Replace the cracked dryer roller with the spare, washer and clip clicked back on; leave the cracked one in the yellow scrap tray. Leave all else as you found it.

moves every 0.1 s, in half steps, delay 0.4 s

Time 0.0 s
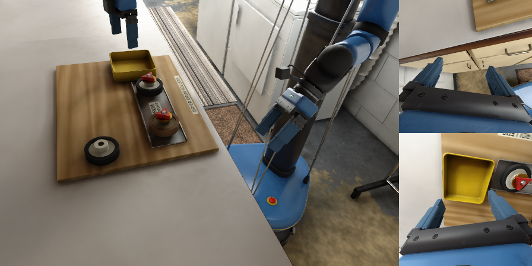C542 R451605463500600500560500420094e514572507 L548623381444575466494537593094e631587463

hold
B503504503
B509514512
B517526521
B522534528
B524537530
B521533527
B514522518
B506509508
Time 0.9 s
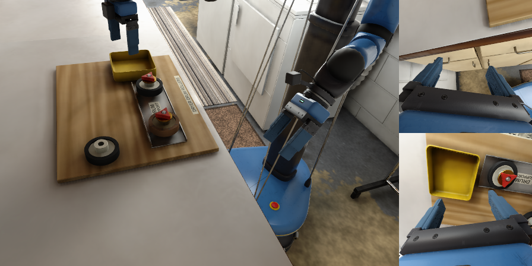C542 R454605449500600499563499423094e514572497 L554622372445575463489538592094e633587457

hold
hold
hold
hold
hold
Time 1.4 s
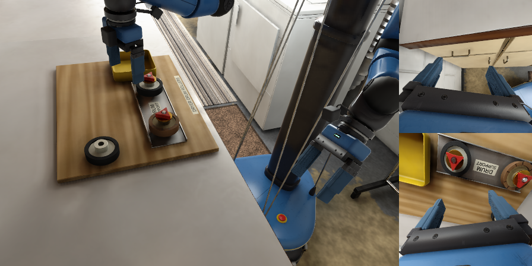C542 R460605420500600501569501427094e517572472 L566624350448576460483536592094e638587442

hold
hold
hold
hold
R503500499502492501460 L482494501503498499462 B500500500
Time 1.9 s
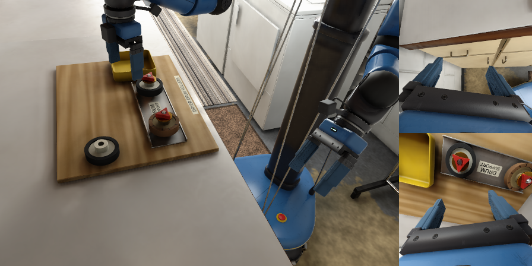C542 R460605421500600500569500427094e516572473 L565623351448575460483537591094e638587443

R508502486503482503460 L464492492506498501500
R512504479505474504460 L449488486511498500500
R514506480506468507500 L439484485511496500500
R515504482506464507469 L431480488511496500500
R514504489504464506500 L426478493513496501500
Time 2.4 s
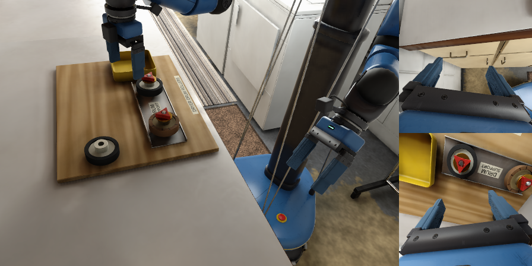C542 R460605422499600500572501430094e517572472 L562622353449576460482536592094e638587442

R511502490505466504500 L425476492513496501500
R509502489506468505500 L424476490513496499500
R508502488505472504500 L424478488513496499500
R507502490505476504500 L424478488513496501500
R509500489505474504500 L424478488514496502500
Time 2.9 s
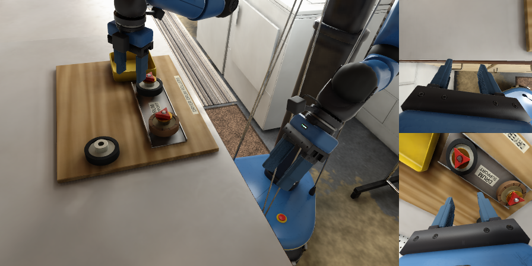C542 R464606417493600503588508454050e520572470 L546618349449579466479526594056e628588427

R511500490505472504500 L425478490514496502500
R512502488506468505500 L427476491513496501500
R513502486509466504500 L427476491511496500500
R513500486509466504500 L434480490511496500500
R514500484508464506500 L441482491511496500500
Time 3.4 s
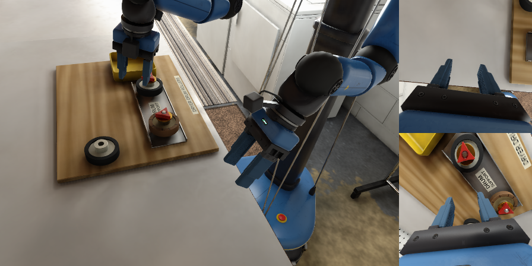C542 R466607414487599506598514483050e523573469 L523612345450583476474513596056e611585412

R514502484508464506500 L455486493508498501500
R516500485509466504500 L469490497506498501500
R515500487509466504500 L483492499
R515500487511466505500
R515500487511466505500
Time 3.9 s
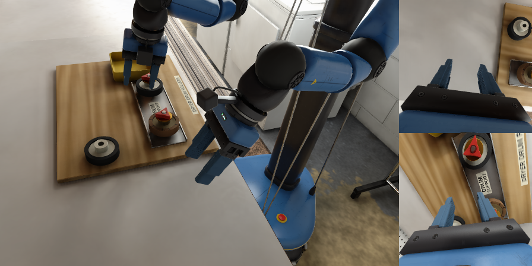C542 R470607410480598508597519517050e526573467 L504606342451585483471502596056e595577401

R515498487511464505500 L502500501
R515498487511466505500
R516500485511466505500
R513500486511468505500
R511498490509472504500
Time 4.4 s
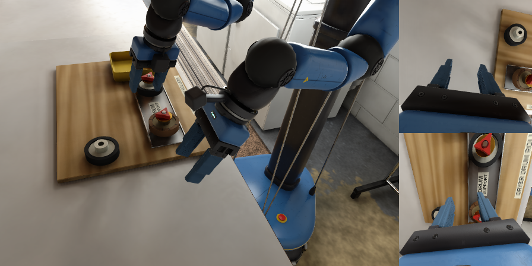C542 R474607406472596510584519550050e530574465 L501605342451586484470500595056e591574399

R510498492509476504500
R510498493510476502500
R510498492510472502500
R511498490511468505500
R515498487513468506500
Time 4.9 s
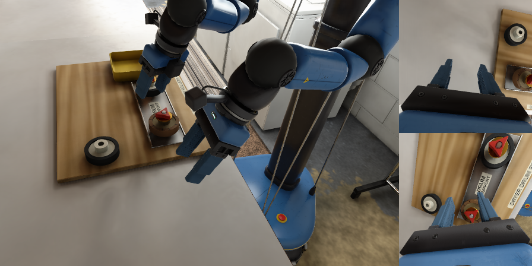C542 R477607402465593510565516575050e533574465 L501605342451585484470500595056e591574399

R517496486515468505500
R517496486515468505500
R517496486513470506500
R514498489509476504500
R510498493505484502500
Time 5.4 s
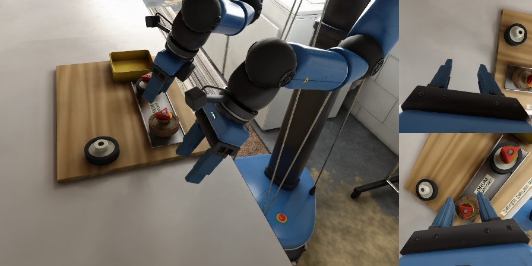C542 R481607399458590510540509591050e536575464 L501605342451585484470500595056e591574399

R505500498504492502500
hold
hold
hold
R499500497500492500500 L501506513504506500460
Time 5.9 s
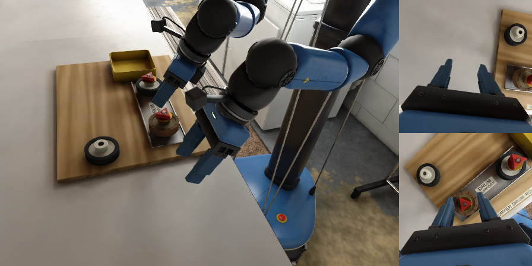C542 R484606396453588508519501598050e539575464 L501605342451585484470500595056e591574399

R500502496500484500500 L501512531510514498460
R500504496498478499500 L501518547514520498460
R501504494498472499500 L502522558519524497460
R501504494500470500500 L503524561521526496467
R501506494500468500500 L503526561521528496500
R501506494500468500500 L504526563521528496500
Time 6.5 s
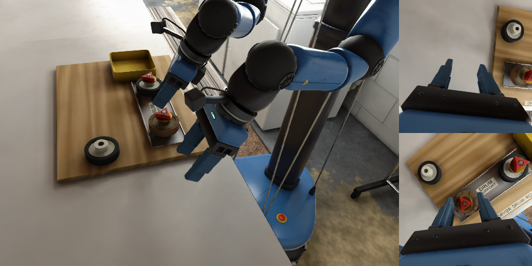C542 R484607396452588506512500599050e540576465 L501607345451586490475497597048e592574399

R501508494500468500500 L504524563521526496500
R501506494500466500500 L503520556521524498500
R502506495500466500500 L503516547516522498500
R502504495498468499500 L504514539512518497500
R502506495498468499500 L504514535512514499500
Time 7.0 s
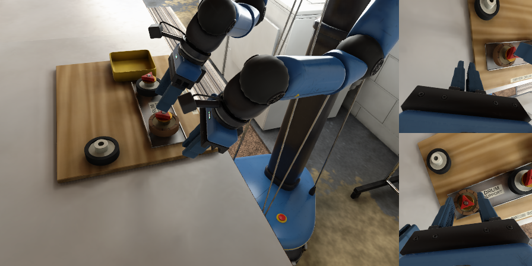C542 R485608394453588492483500599050e541579470 L502614362454587518499479598003e591574399

R502506495500468500500 L503516541512514497500
R502506496500468500500 L503518547514518498500
R501506498500468500500 L501516542513518499500
R503506497500470500500 L499514532512514499500
R503506497500474500500 L494516532
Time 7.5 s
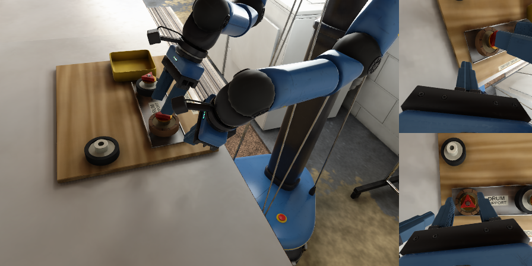C542 R485610392458588477453501588050e541581475 L503619374461583539516464592000e589573399

R501510498500478500500 L493522534
R502518501500488500500 L496526524
R502524501498496499500 L498528510500500500500
R500518500 L498518504
hold
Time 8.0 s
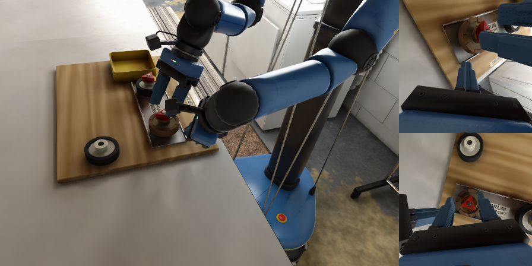C542 R486612391467588466430501571050e541582479 L502624385468579552527455585000e587572400

hold
R496502498500500500460
R498500499500500500460
R498500499500500500460
hold
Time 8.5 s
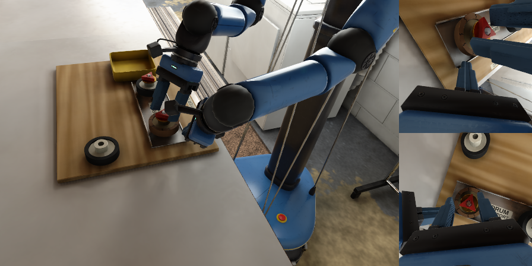C542 R486616391469588464425501567050e541583481 L501627388468579552528455585000e586572401

hold
R496502498500500500462
R497502497
hold
hold
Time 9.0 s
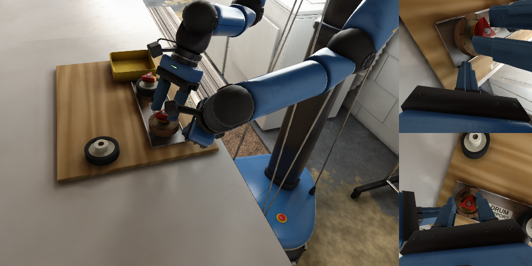C542 R486616391469588464426501567038e541583481 L501627388468579553528455585000e586572401

R497500497501504498500
R497496497501510498500
R495494498500512500500
R495496498500510500500
R496496498500506500500
hold
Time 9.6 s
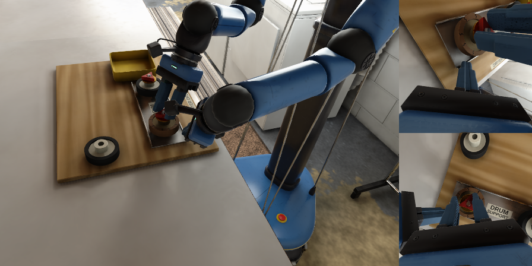C542 R486616391468588464426501568030e541583481 L501627388468579553528455585000e586572401

hold
hold
hold
R497504497
R495504496
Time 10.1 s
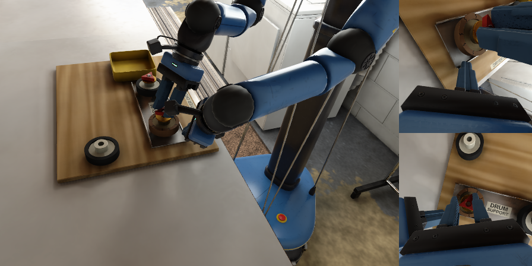C542 R486614391465588467432501573030e541583479 L501627388468579553528455585000e586572401

R495504496
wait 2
R495488496
R493474497500502500500 L499512502
R483476503500506500500 L499498502
R474490514500512500500 L499484502499500497540
R454504530500514500500 L497474501496498500540
R436514544500514500500 L495474502489496504540
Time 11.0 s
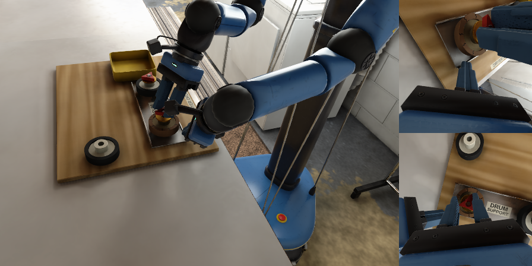C542 R486613391466588467432501573030e541582479 L501627388468579553528455585000e586572401

R429522549500514500500 L489478504484494506540
R427528550500516500500 L484480506483492508540
R425530549499516502500 L481480507484494506531
R425530549499516502500 L480484506485494504500
R430532547502514501500 L477484507484494506500
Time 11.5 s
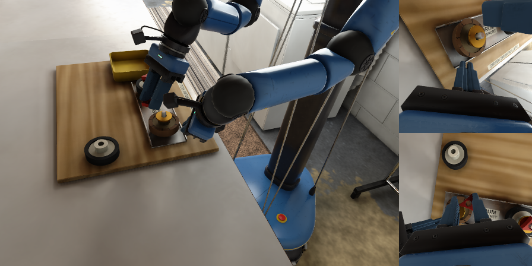C542 R475612397463588471439501579030e538582479 L501623388467581549527458587011e588574403

R436532544502514501500 L476484509484494506500
R452530533500514500500 L474482510483492508500
R473526521500512500500 L470480513481492509500
R489522510499508502500 L470480513478492510500
R497518503 L471478511478490510500
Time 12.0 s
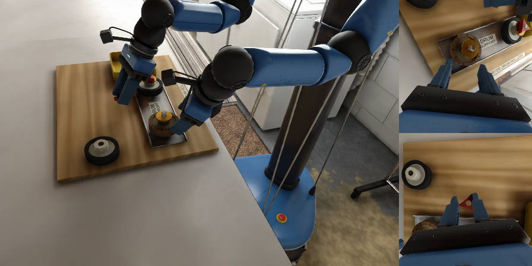C542 R455620410459588476451501587030e532582482 L495618390460585534523474594056e589576408

R502514501 L476482509481492507500
R503512499 L481488507487494505500
L489494504
R500508500 L497498501
hold
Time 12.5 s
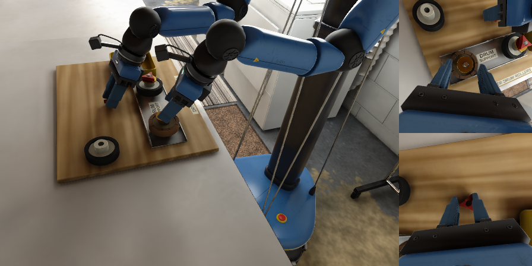C542 R447628415457588480459501591030e530581483 L487612393451586513516494598056e589577413

hold
hold
R500508500501500498500
L498502499
L497502497
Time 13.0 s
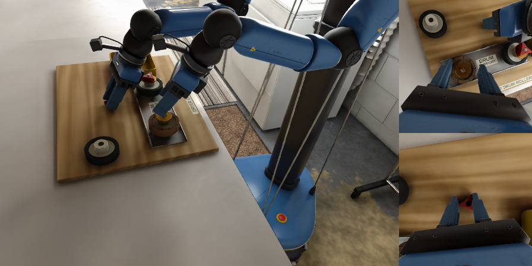C542 R447628415456588480459501591030e530581483 L485611394449586507514500599056e589577415

L497502497
hold
hold
R498500499500500500500
hold
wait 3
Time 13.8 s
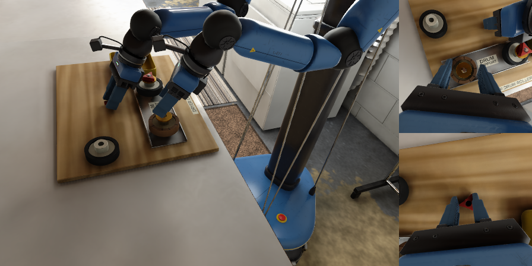C542 R447628415456588480460501591030e530581483 L485611394449586507514500599056e589577415

R502500501500500500518 L500516500
L499534497499500497500
L501540498
L500534500
R500500500 L500520500
hold
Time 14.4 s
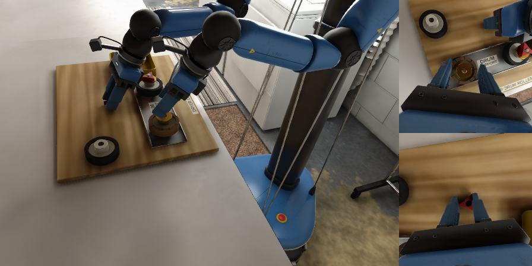C542 R447628415456588480460501591030e530581483 L484612394449586507514500599056e589577415

hold
L502500501499500502460
L502500501500500500460
L500500500500500500460
hold
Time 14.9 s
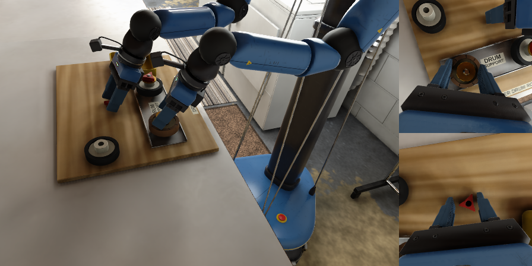C542 R447629415456588480460501591048e530581483 L484619393450586507514500599056e589578415

L500500500500500500460
L501498498500500500460
hold
L500488500
R500498500 L500478500
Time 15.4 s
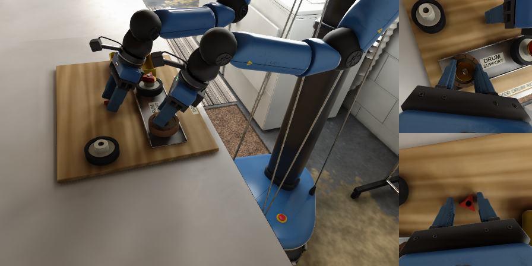C542 R447629415456588480460501591048e530581483 L484620394450586507514500599040e589578415

R502488501501500498500 L500472500
R503478499 L501472498500498500500
R512474492500496500500 L507472490500492500500
R524474485500492500500 L516476479501486498500
R543472473500490500500 L533480456501484498500
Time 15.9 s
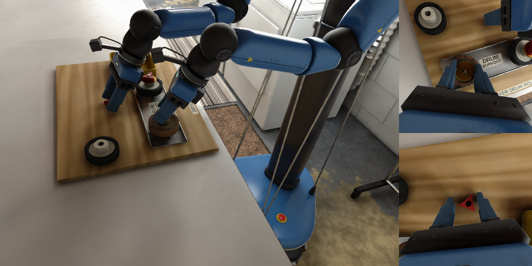C542 R447628415457588480459501591048e530581483 L484616394450586507514500599039e589578415

R559470461500490500500 L550484433501482498500
R570472453500490500500 L560490422501478498500
R575474451500488500500 L559492419499476497500
R574476452500488500500 L557492423499478497500
R572476453500488500500 L552492429499480497500
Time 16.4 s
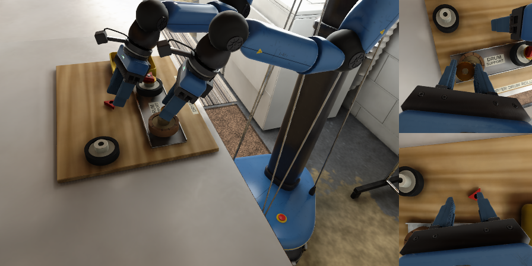C542 R454621411458588477454501589048e532581482 L490610386450586502503500600039e590578414

R566476455500490500500 L540496446499482497500
R560478459500490500500 L525496463498488499500
R547484469500492500500 L513498482
R531490481499494497500 L504498495500498500500
R516494490
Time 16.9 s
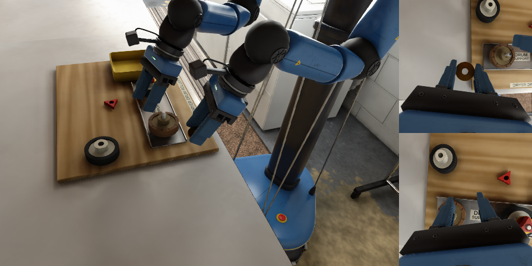C542 R475614398460588473445500583048e538582480 L505608365452587492483500599039e598580410

R505498498500500500500
hold
L500500500
hold
hold
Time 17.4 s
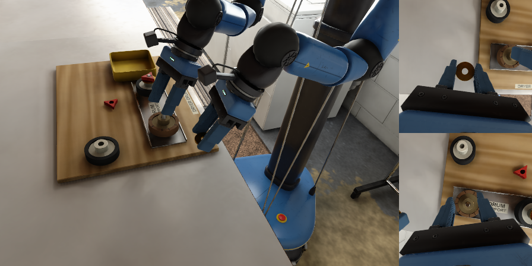C542 R484610391462588471440501580048e540582477 L508607362453587489479500598039e599581409

R502498501 L502498501
R503498503 L502496501
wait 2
R500498500
hold
R500504500
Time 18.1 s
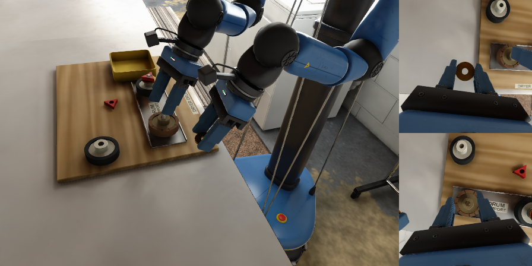C542 R484610392462588471441501581048e541582477 L508607362453587489479500598039e599581409

R500516500
R500526500
R500530500
R502530501500498500500
R502526501
R501520503
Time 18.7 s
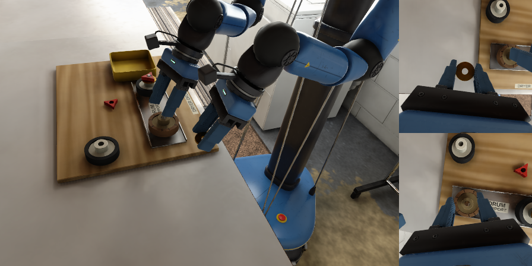C542 R484613392462588471441501581048e541582478 L508607362453587489479500598039e599581409

R500510500
R500502500
hold
R500498500500500500460
R500500500500500500460
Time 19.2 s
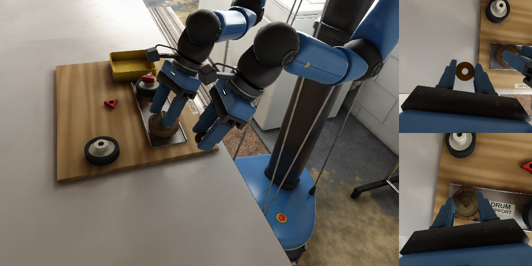C542 R484620392462588471440501580048e542583479 L508607362453587489479500598039e599581409

R502500501500500500460
hold
R500498500500500500464
hold
R500490500
R500470500
R500452500
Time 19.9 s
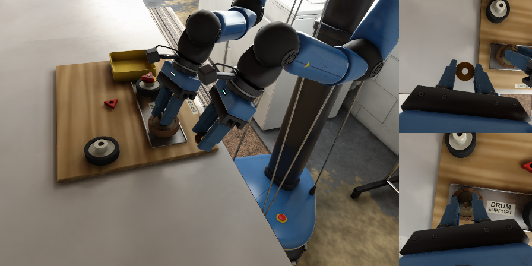C542 R484620392462588471440501580029e542583479 L508607362453587489479500598039e599581409

R500440500
R498442505500504500500
R493460516500510500500
R486478535500514500500
R474488563500516500500
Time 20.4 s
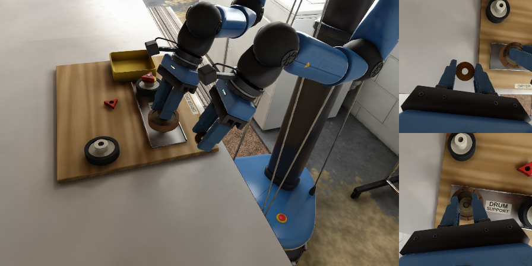C542 R484614392462588471440501580028e541582478 L508607362453587489479500598039e599581409

R465492583500516500500
R462496593502518501500
R462498595502520501500
R461500592500520500500
R461500592500520500500
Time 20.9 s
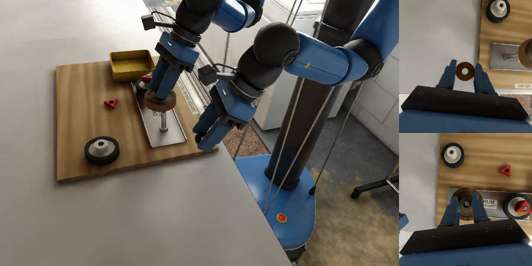C542 R481604400460588474448501585028e540583480 L508607362453587490479500598039e599581409

R462500593502520501500
R462500593502520501500
R460500594502522501500
R462500595502522501500
R462500593500520500500
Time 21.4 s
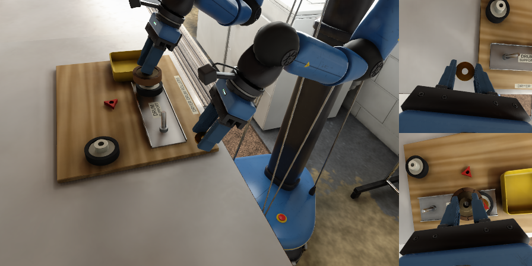C542 R470604426456588482464501593028e542586492 L508607362453587490479500598039e599581409

R463506591500518500500
R467516584502520501500
R473526569502520501500
R484532541502518501500
R494528517502512501500
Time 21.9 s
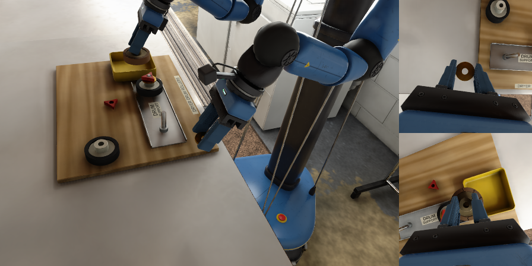C542 R459604452454588491483501599028e544587499 L508607362453587490479500598039e599581409

R498514504
R500502500499502502500
hold
hold
R504510491500498500500
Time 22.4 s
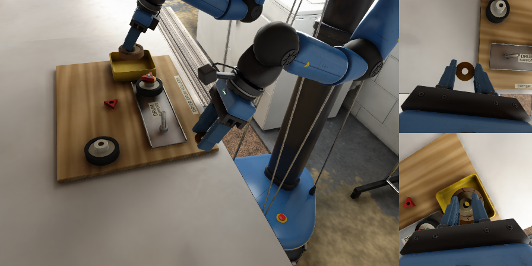C542 R453611467453588500499500600028e546588502 L508607362453587489479500598039e599581409

R507524484501496498500
R506532487500496500500
R502534495
R502534501
R501530503500500500510
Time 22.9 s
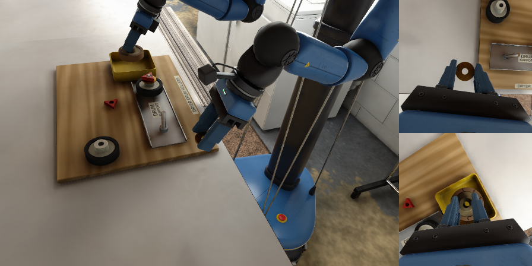C542 R453613466452588500500500600028e547588503 L508607362453587489479500598039e599581409

R502516501500500500507
hold
R500502500
hold
hold
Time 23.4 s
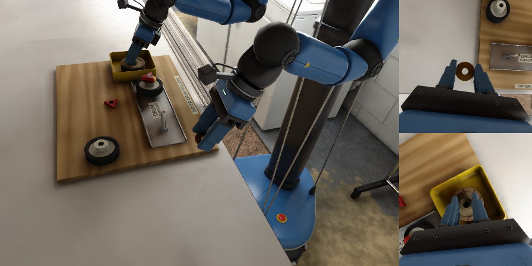C542 R453622464452588499498500600028e549588504 L508607362453587489479500598039e599581409

hold
hold
hold
R500480500
R501462498500498500517
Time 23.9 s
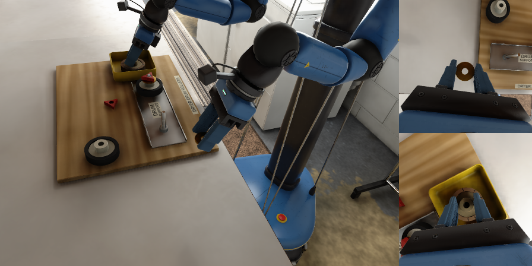C542 R453623464452588499498500600035e549588504 L508607362453587489479500598039e599581409

R500464480500494500500
R499474458499490502500
R497484428499486502500
R496492406499486502500
R498498394499486502500 L500500500
R498500389499484502500
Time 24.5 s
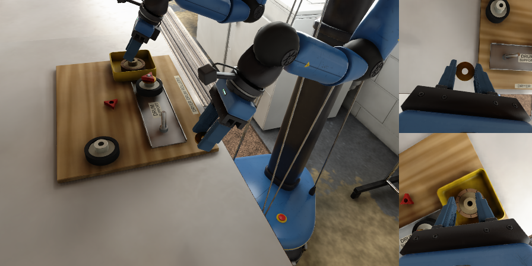C542 R453616461452588497495500600050e548588503 L508607362453587489479500598039e599581409

R497500391497482503500
R497500391497482503500
R499500392498482504500
R499498390498482504500
R498498389498482504500
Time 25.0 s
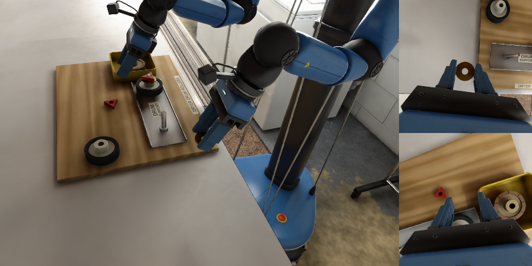C542 R453615434451587490481500598052e539586493 L508607362453587489479500598039e599581409

R497500391498482504500
R499500392497484501500
R499498392497484501500
R498498394498482504500
R499498401498484504500
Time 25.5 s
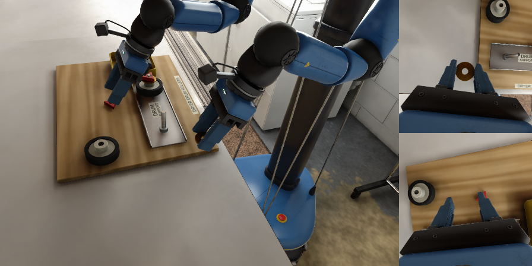C542 R452615404451585481464500593052e531580478 L508607362453587489479500598039e599581409

R500498423497488501500
R499498449497492501500
R498500475
hold
R499498502500498500500
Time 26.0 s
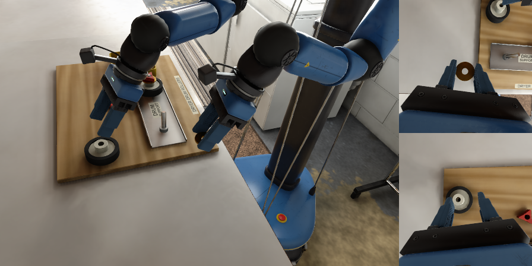C542 R452615375452584473451500587052e524568459 L508607362453587489479500598039e599581409

hold
hold
R498518504
R496536505500502500500
R498538504
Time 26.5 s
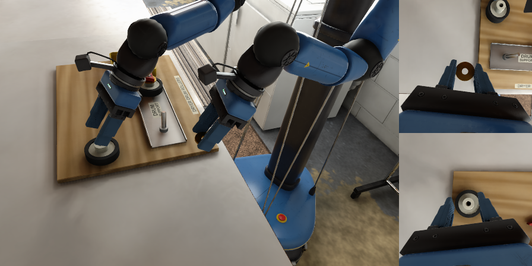C542 R452615370453583471448500586052e522563454 L508607362453587489479500598039e599581409

R500530500
R502518501
hold
hold
R500500500500500500460
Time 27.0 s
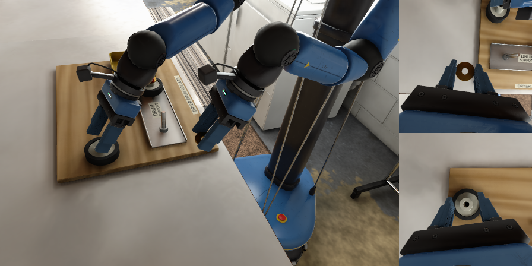C542 R451622370453583472449500586052e522563454 L508607362453587489479500598039e599581409

R500500500500500500460
R500498500500500500460
R500500500500500500460
R499500502500500500470
hold
R500498500
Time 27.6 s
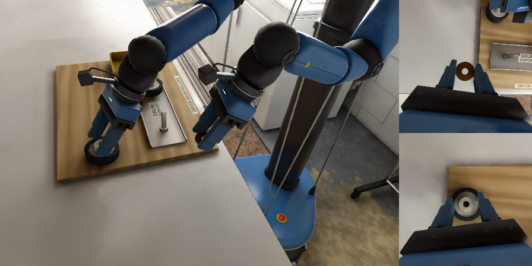C542 R451623370453583472449500586051e521562454 L508607362453587489479500598039e599581409

R500484500
R502466501
R507444503497498501500
R517430510499496502500
R540434527500494500500
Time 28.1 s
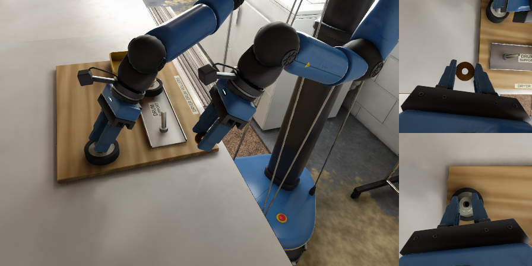C542 R451623370453583472449500586029e521562454 L508607362453587489479500598039e599581409

R566448543500492500500
R582472552500494500500
R588492557500494500500
R589500556500494500500
R582500552503496499500
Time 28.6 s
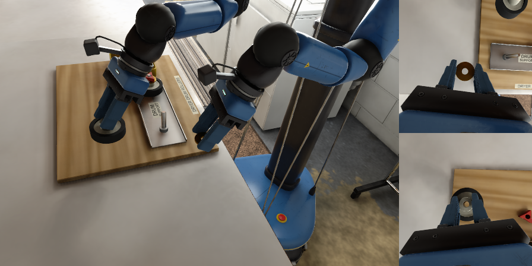C542 R456609373453583470446501584029e525568459 L508607362453587490479500598039e599581409

R563500540503496499500
R545502527
R522502514
hold
hold
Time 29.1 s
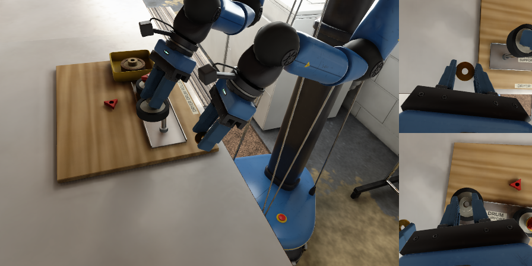C542 R480605390455583467441500581029e539581475 L508607362453587490479500598039e599581409

hold
hold
R502506501
R502514501
R502518501
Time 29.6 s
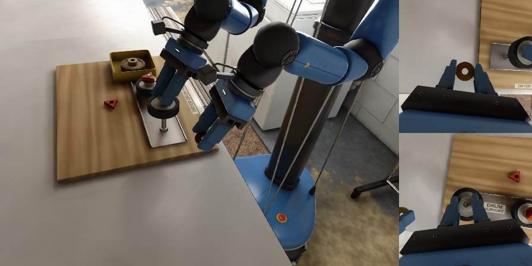C542 R484605392456583467441500580029e543583480 L508607362453587489479500598039e599581409

R500518500
R500522500
R500528500
R500532500
R500532500
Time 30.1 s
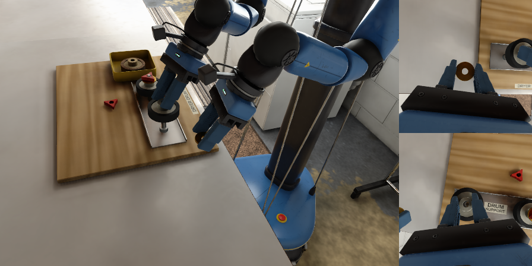C542 R485608392456583467441500580029e543583480 L508607362453587489479500598039e599581409

R500530500
R500526500500500500510
R500516500500500500507
hold
hold
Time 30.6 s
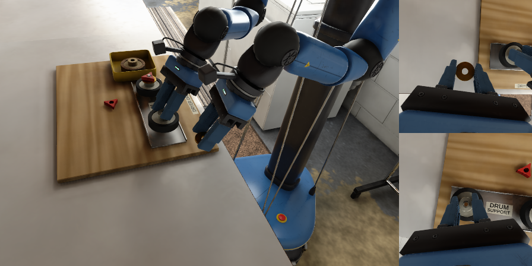C542 R485617392456583467441500580029e544584482 L508607362453587489479500598039e599581409

hold
hold
hold
R502498501
hold
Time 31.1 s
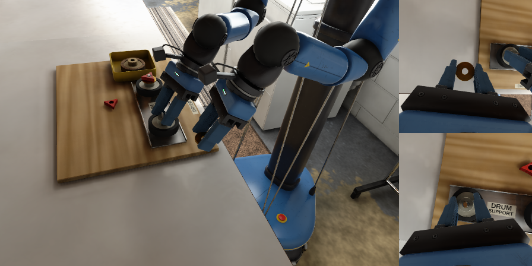C542 R484620392456583467441500580036e544584483 L508607362453587489479500598039e599581409

hold
R500500500
R500498500
R500488500
R500474500
R500466500
R497464501500500500512 L498500504
R483472512501504498500 L488502517500506500500
R465488524502510496500 L475504535500512500500
R439504538502510496500 L460506554499516502500
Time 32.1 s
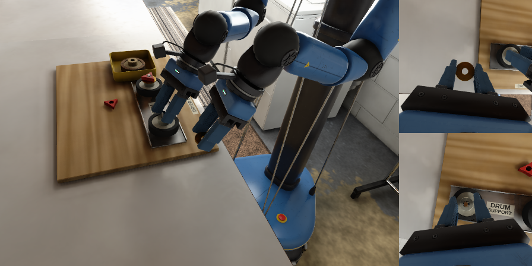C542 R485617392456583467441500580036e544584482 L508607362453587489479500598039e599581409

R420518550502510496500 L449510569501522503500
R414526555502512495500 L445510574501524503500
R411528556504512495500 L446510576501524503500
R414526553503512497500 L447510573501524503500
R422524550502512496500 L452510566499522502500
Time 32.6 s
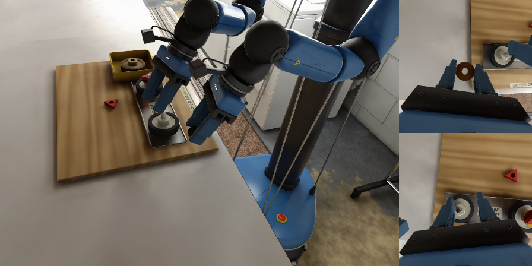C542 R477612397456584470445501583048e541583482 L503608369452587493487500599039e597580411

R438518540502508496500 L463506552499516502500
R459512528503506499500 L477504536501510503500
R481506513 L490500517501506503500
L498498504500502500500
R502498501500500500500
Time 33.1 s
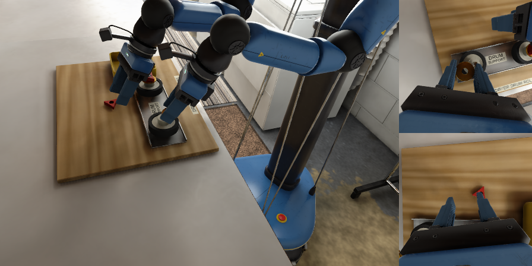C542 R453620411457587477455501589048e532582482 L487611389450586504509500600039e590578414

hold
L500500500
R500508500 L502508501
R502514501 L503516499
R504516502 L503516499
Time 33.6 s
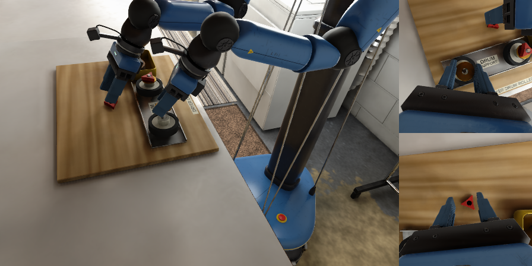C542 R447621415457588479457500590048e530581482 L484612394449586507514500599039e588577415

R504516500 L501514498
R503516499 L500516500
R500516500 L502516501
R500514500 L503516499
R500512500 L501514498
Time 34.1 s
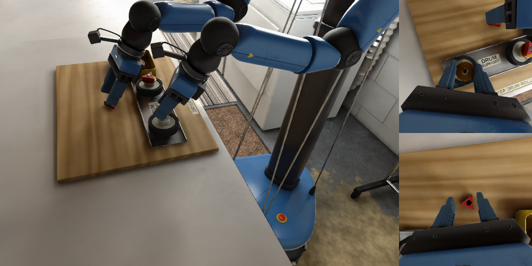C542 R447624415457588479457500590048e530581483 L484615394450586507514500599039e589577415

R502508501
hold
hold
R500498500500500500460 L502498501500500500513
R500498500500500500460
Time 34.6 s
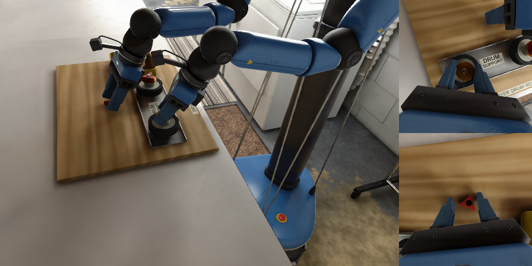C542 R448628415457588479457500590048e530581483 L484619394450586507514500599039e589578415

R501498498500500500460 L501500498
R501500498500500500460
R500500500500500500469
hold
R500498500 L499498502
R500486500 L499488502
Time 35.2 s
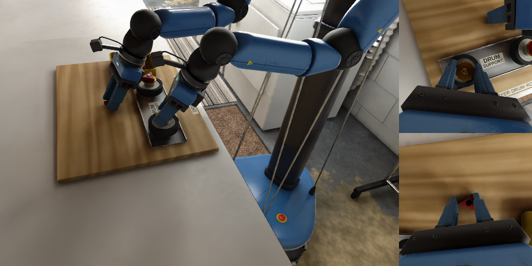C542 R448629415457588479457500590031e530581483 L484619393450586507514500599046e589578415

R502470501 L502478501
R505452498500494500500 L502472501
R513440491500486500500 L503468499
R532436477500480500500 L507468490500494500500
R556444464501478498500 L514474478500486500500
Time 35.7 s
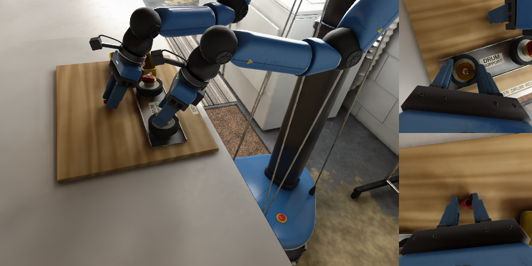C542 R448626415457588479457501590030e530581483 L484618393449586507514500599052e589578415

R572466453501478498500 L533480456501482498500
R580486449500478500500 L550480433501480498500
R584496446500480500500 L558484421501478498500
R583498448500482500500 L559486419499476497500
R578500450500482500500 L557488423499478497500
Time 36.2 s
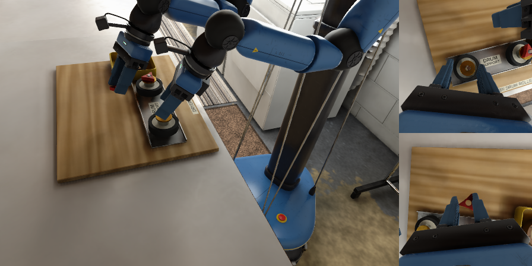C542 R457611409461588473443501582030e532581482 L487610390449586504507500600052e589578415

R571500455500484500500 L551488431501480498500
R555500466498486499500 L540492446501482498500
R537500477498490499500 L527496464499488497500
R518500489 L515496482498494499500
L504498495
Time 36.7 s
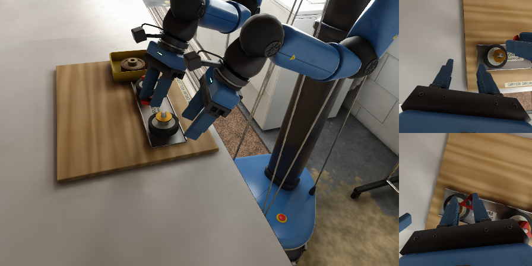C542 R479611395466588466429500571030e538582480 L503606369451587494486500599052e597580411

hold
hold
hold
R498506504
R499514506
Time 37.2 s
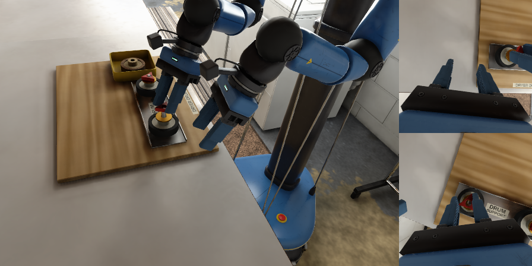C542 R486611391468588464425500567030e541583479 L508605362452587490479500598052e599581409

R500520504
R499520502
R500520500
R500520500
R500518500
R500526500
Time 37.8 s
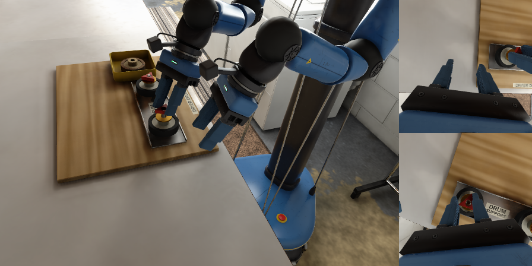C542 R486613391468588464425501567030e541583481 L508605362452587490479500598052e599581409

R500528500503500497500
hold
R500518500
R500512500
R500504500
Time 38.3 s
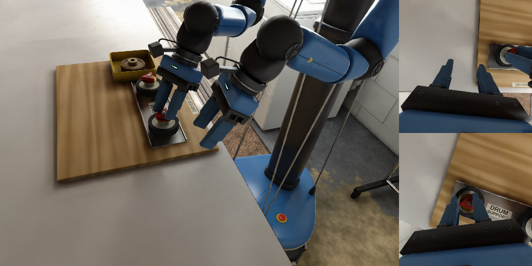C542 R486616391467587463426500567030e542583481 L509604362452587489479500598052e599581409

R500498500
R500496500
hold
hold
R500496500500500500518
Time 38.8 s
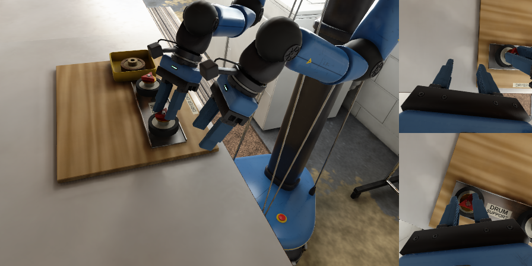C542 R486616391468588465425500567030e541583481 L508605362452587490479500598052e599581409

hold
hold
hold
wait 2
R500490500
R500468500
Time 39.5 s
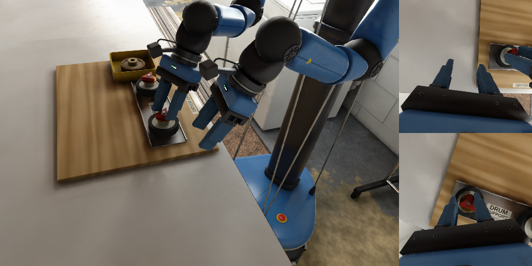C542 R486616391468588464425500567043e541583481 L508605362452587490479500598052e599581409

R502452514500502500500
R508446541501506498500
R512446565502508496500
R515450579503508497500
R516462575503506497500
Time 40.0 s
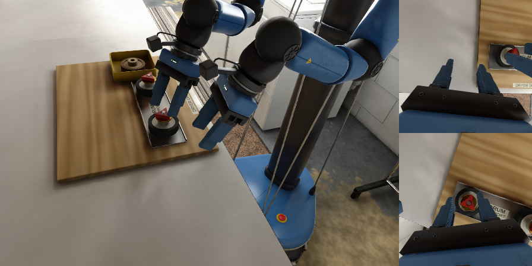C542 R486611391468588464426500567048e541583480 L508605362452587490479500598052e599581409

R512472556503506499500
R507484534
hold
R500500500501500498500
hold
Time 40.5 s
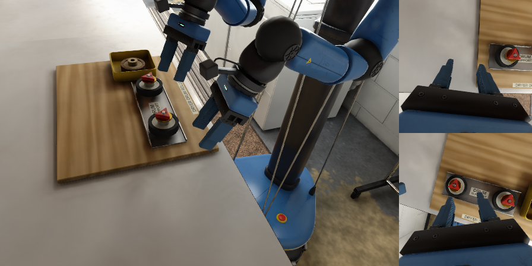C542 R489598409468589468430501571048e543585487 L508605362452587490479500598052e599581409

hold
hold
hold
hold
hold
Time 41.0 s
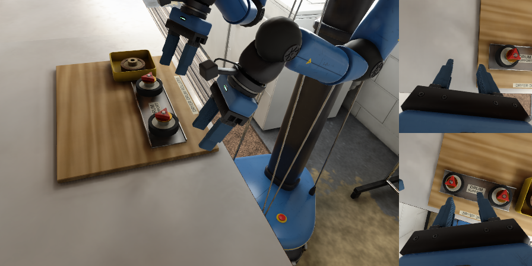C542 R490597412468589469431500572048e544586489 L508605362452587490479500598052e599581409

hold
hold
hold
hold
hold
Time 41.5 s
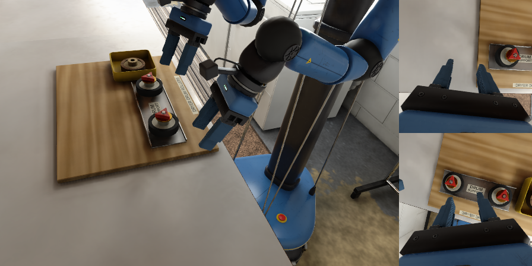C542 R490596412468589469431500572048e544586489 L508605362452587490479500598052e599581409

hold
hold
hold
hold
hold
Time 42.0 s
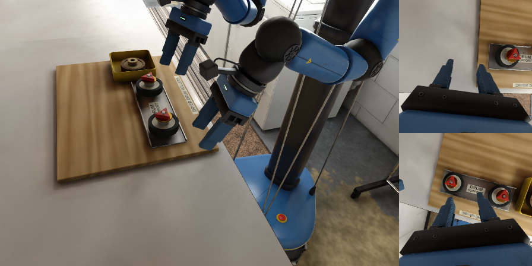C542 R490596412468589469431500572048e544586489 L508605362452587490479500598052e599581409

done
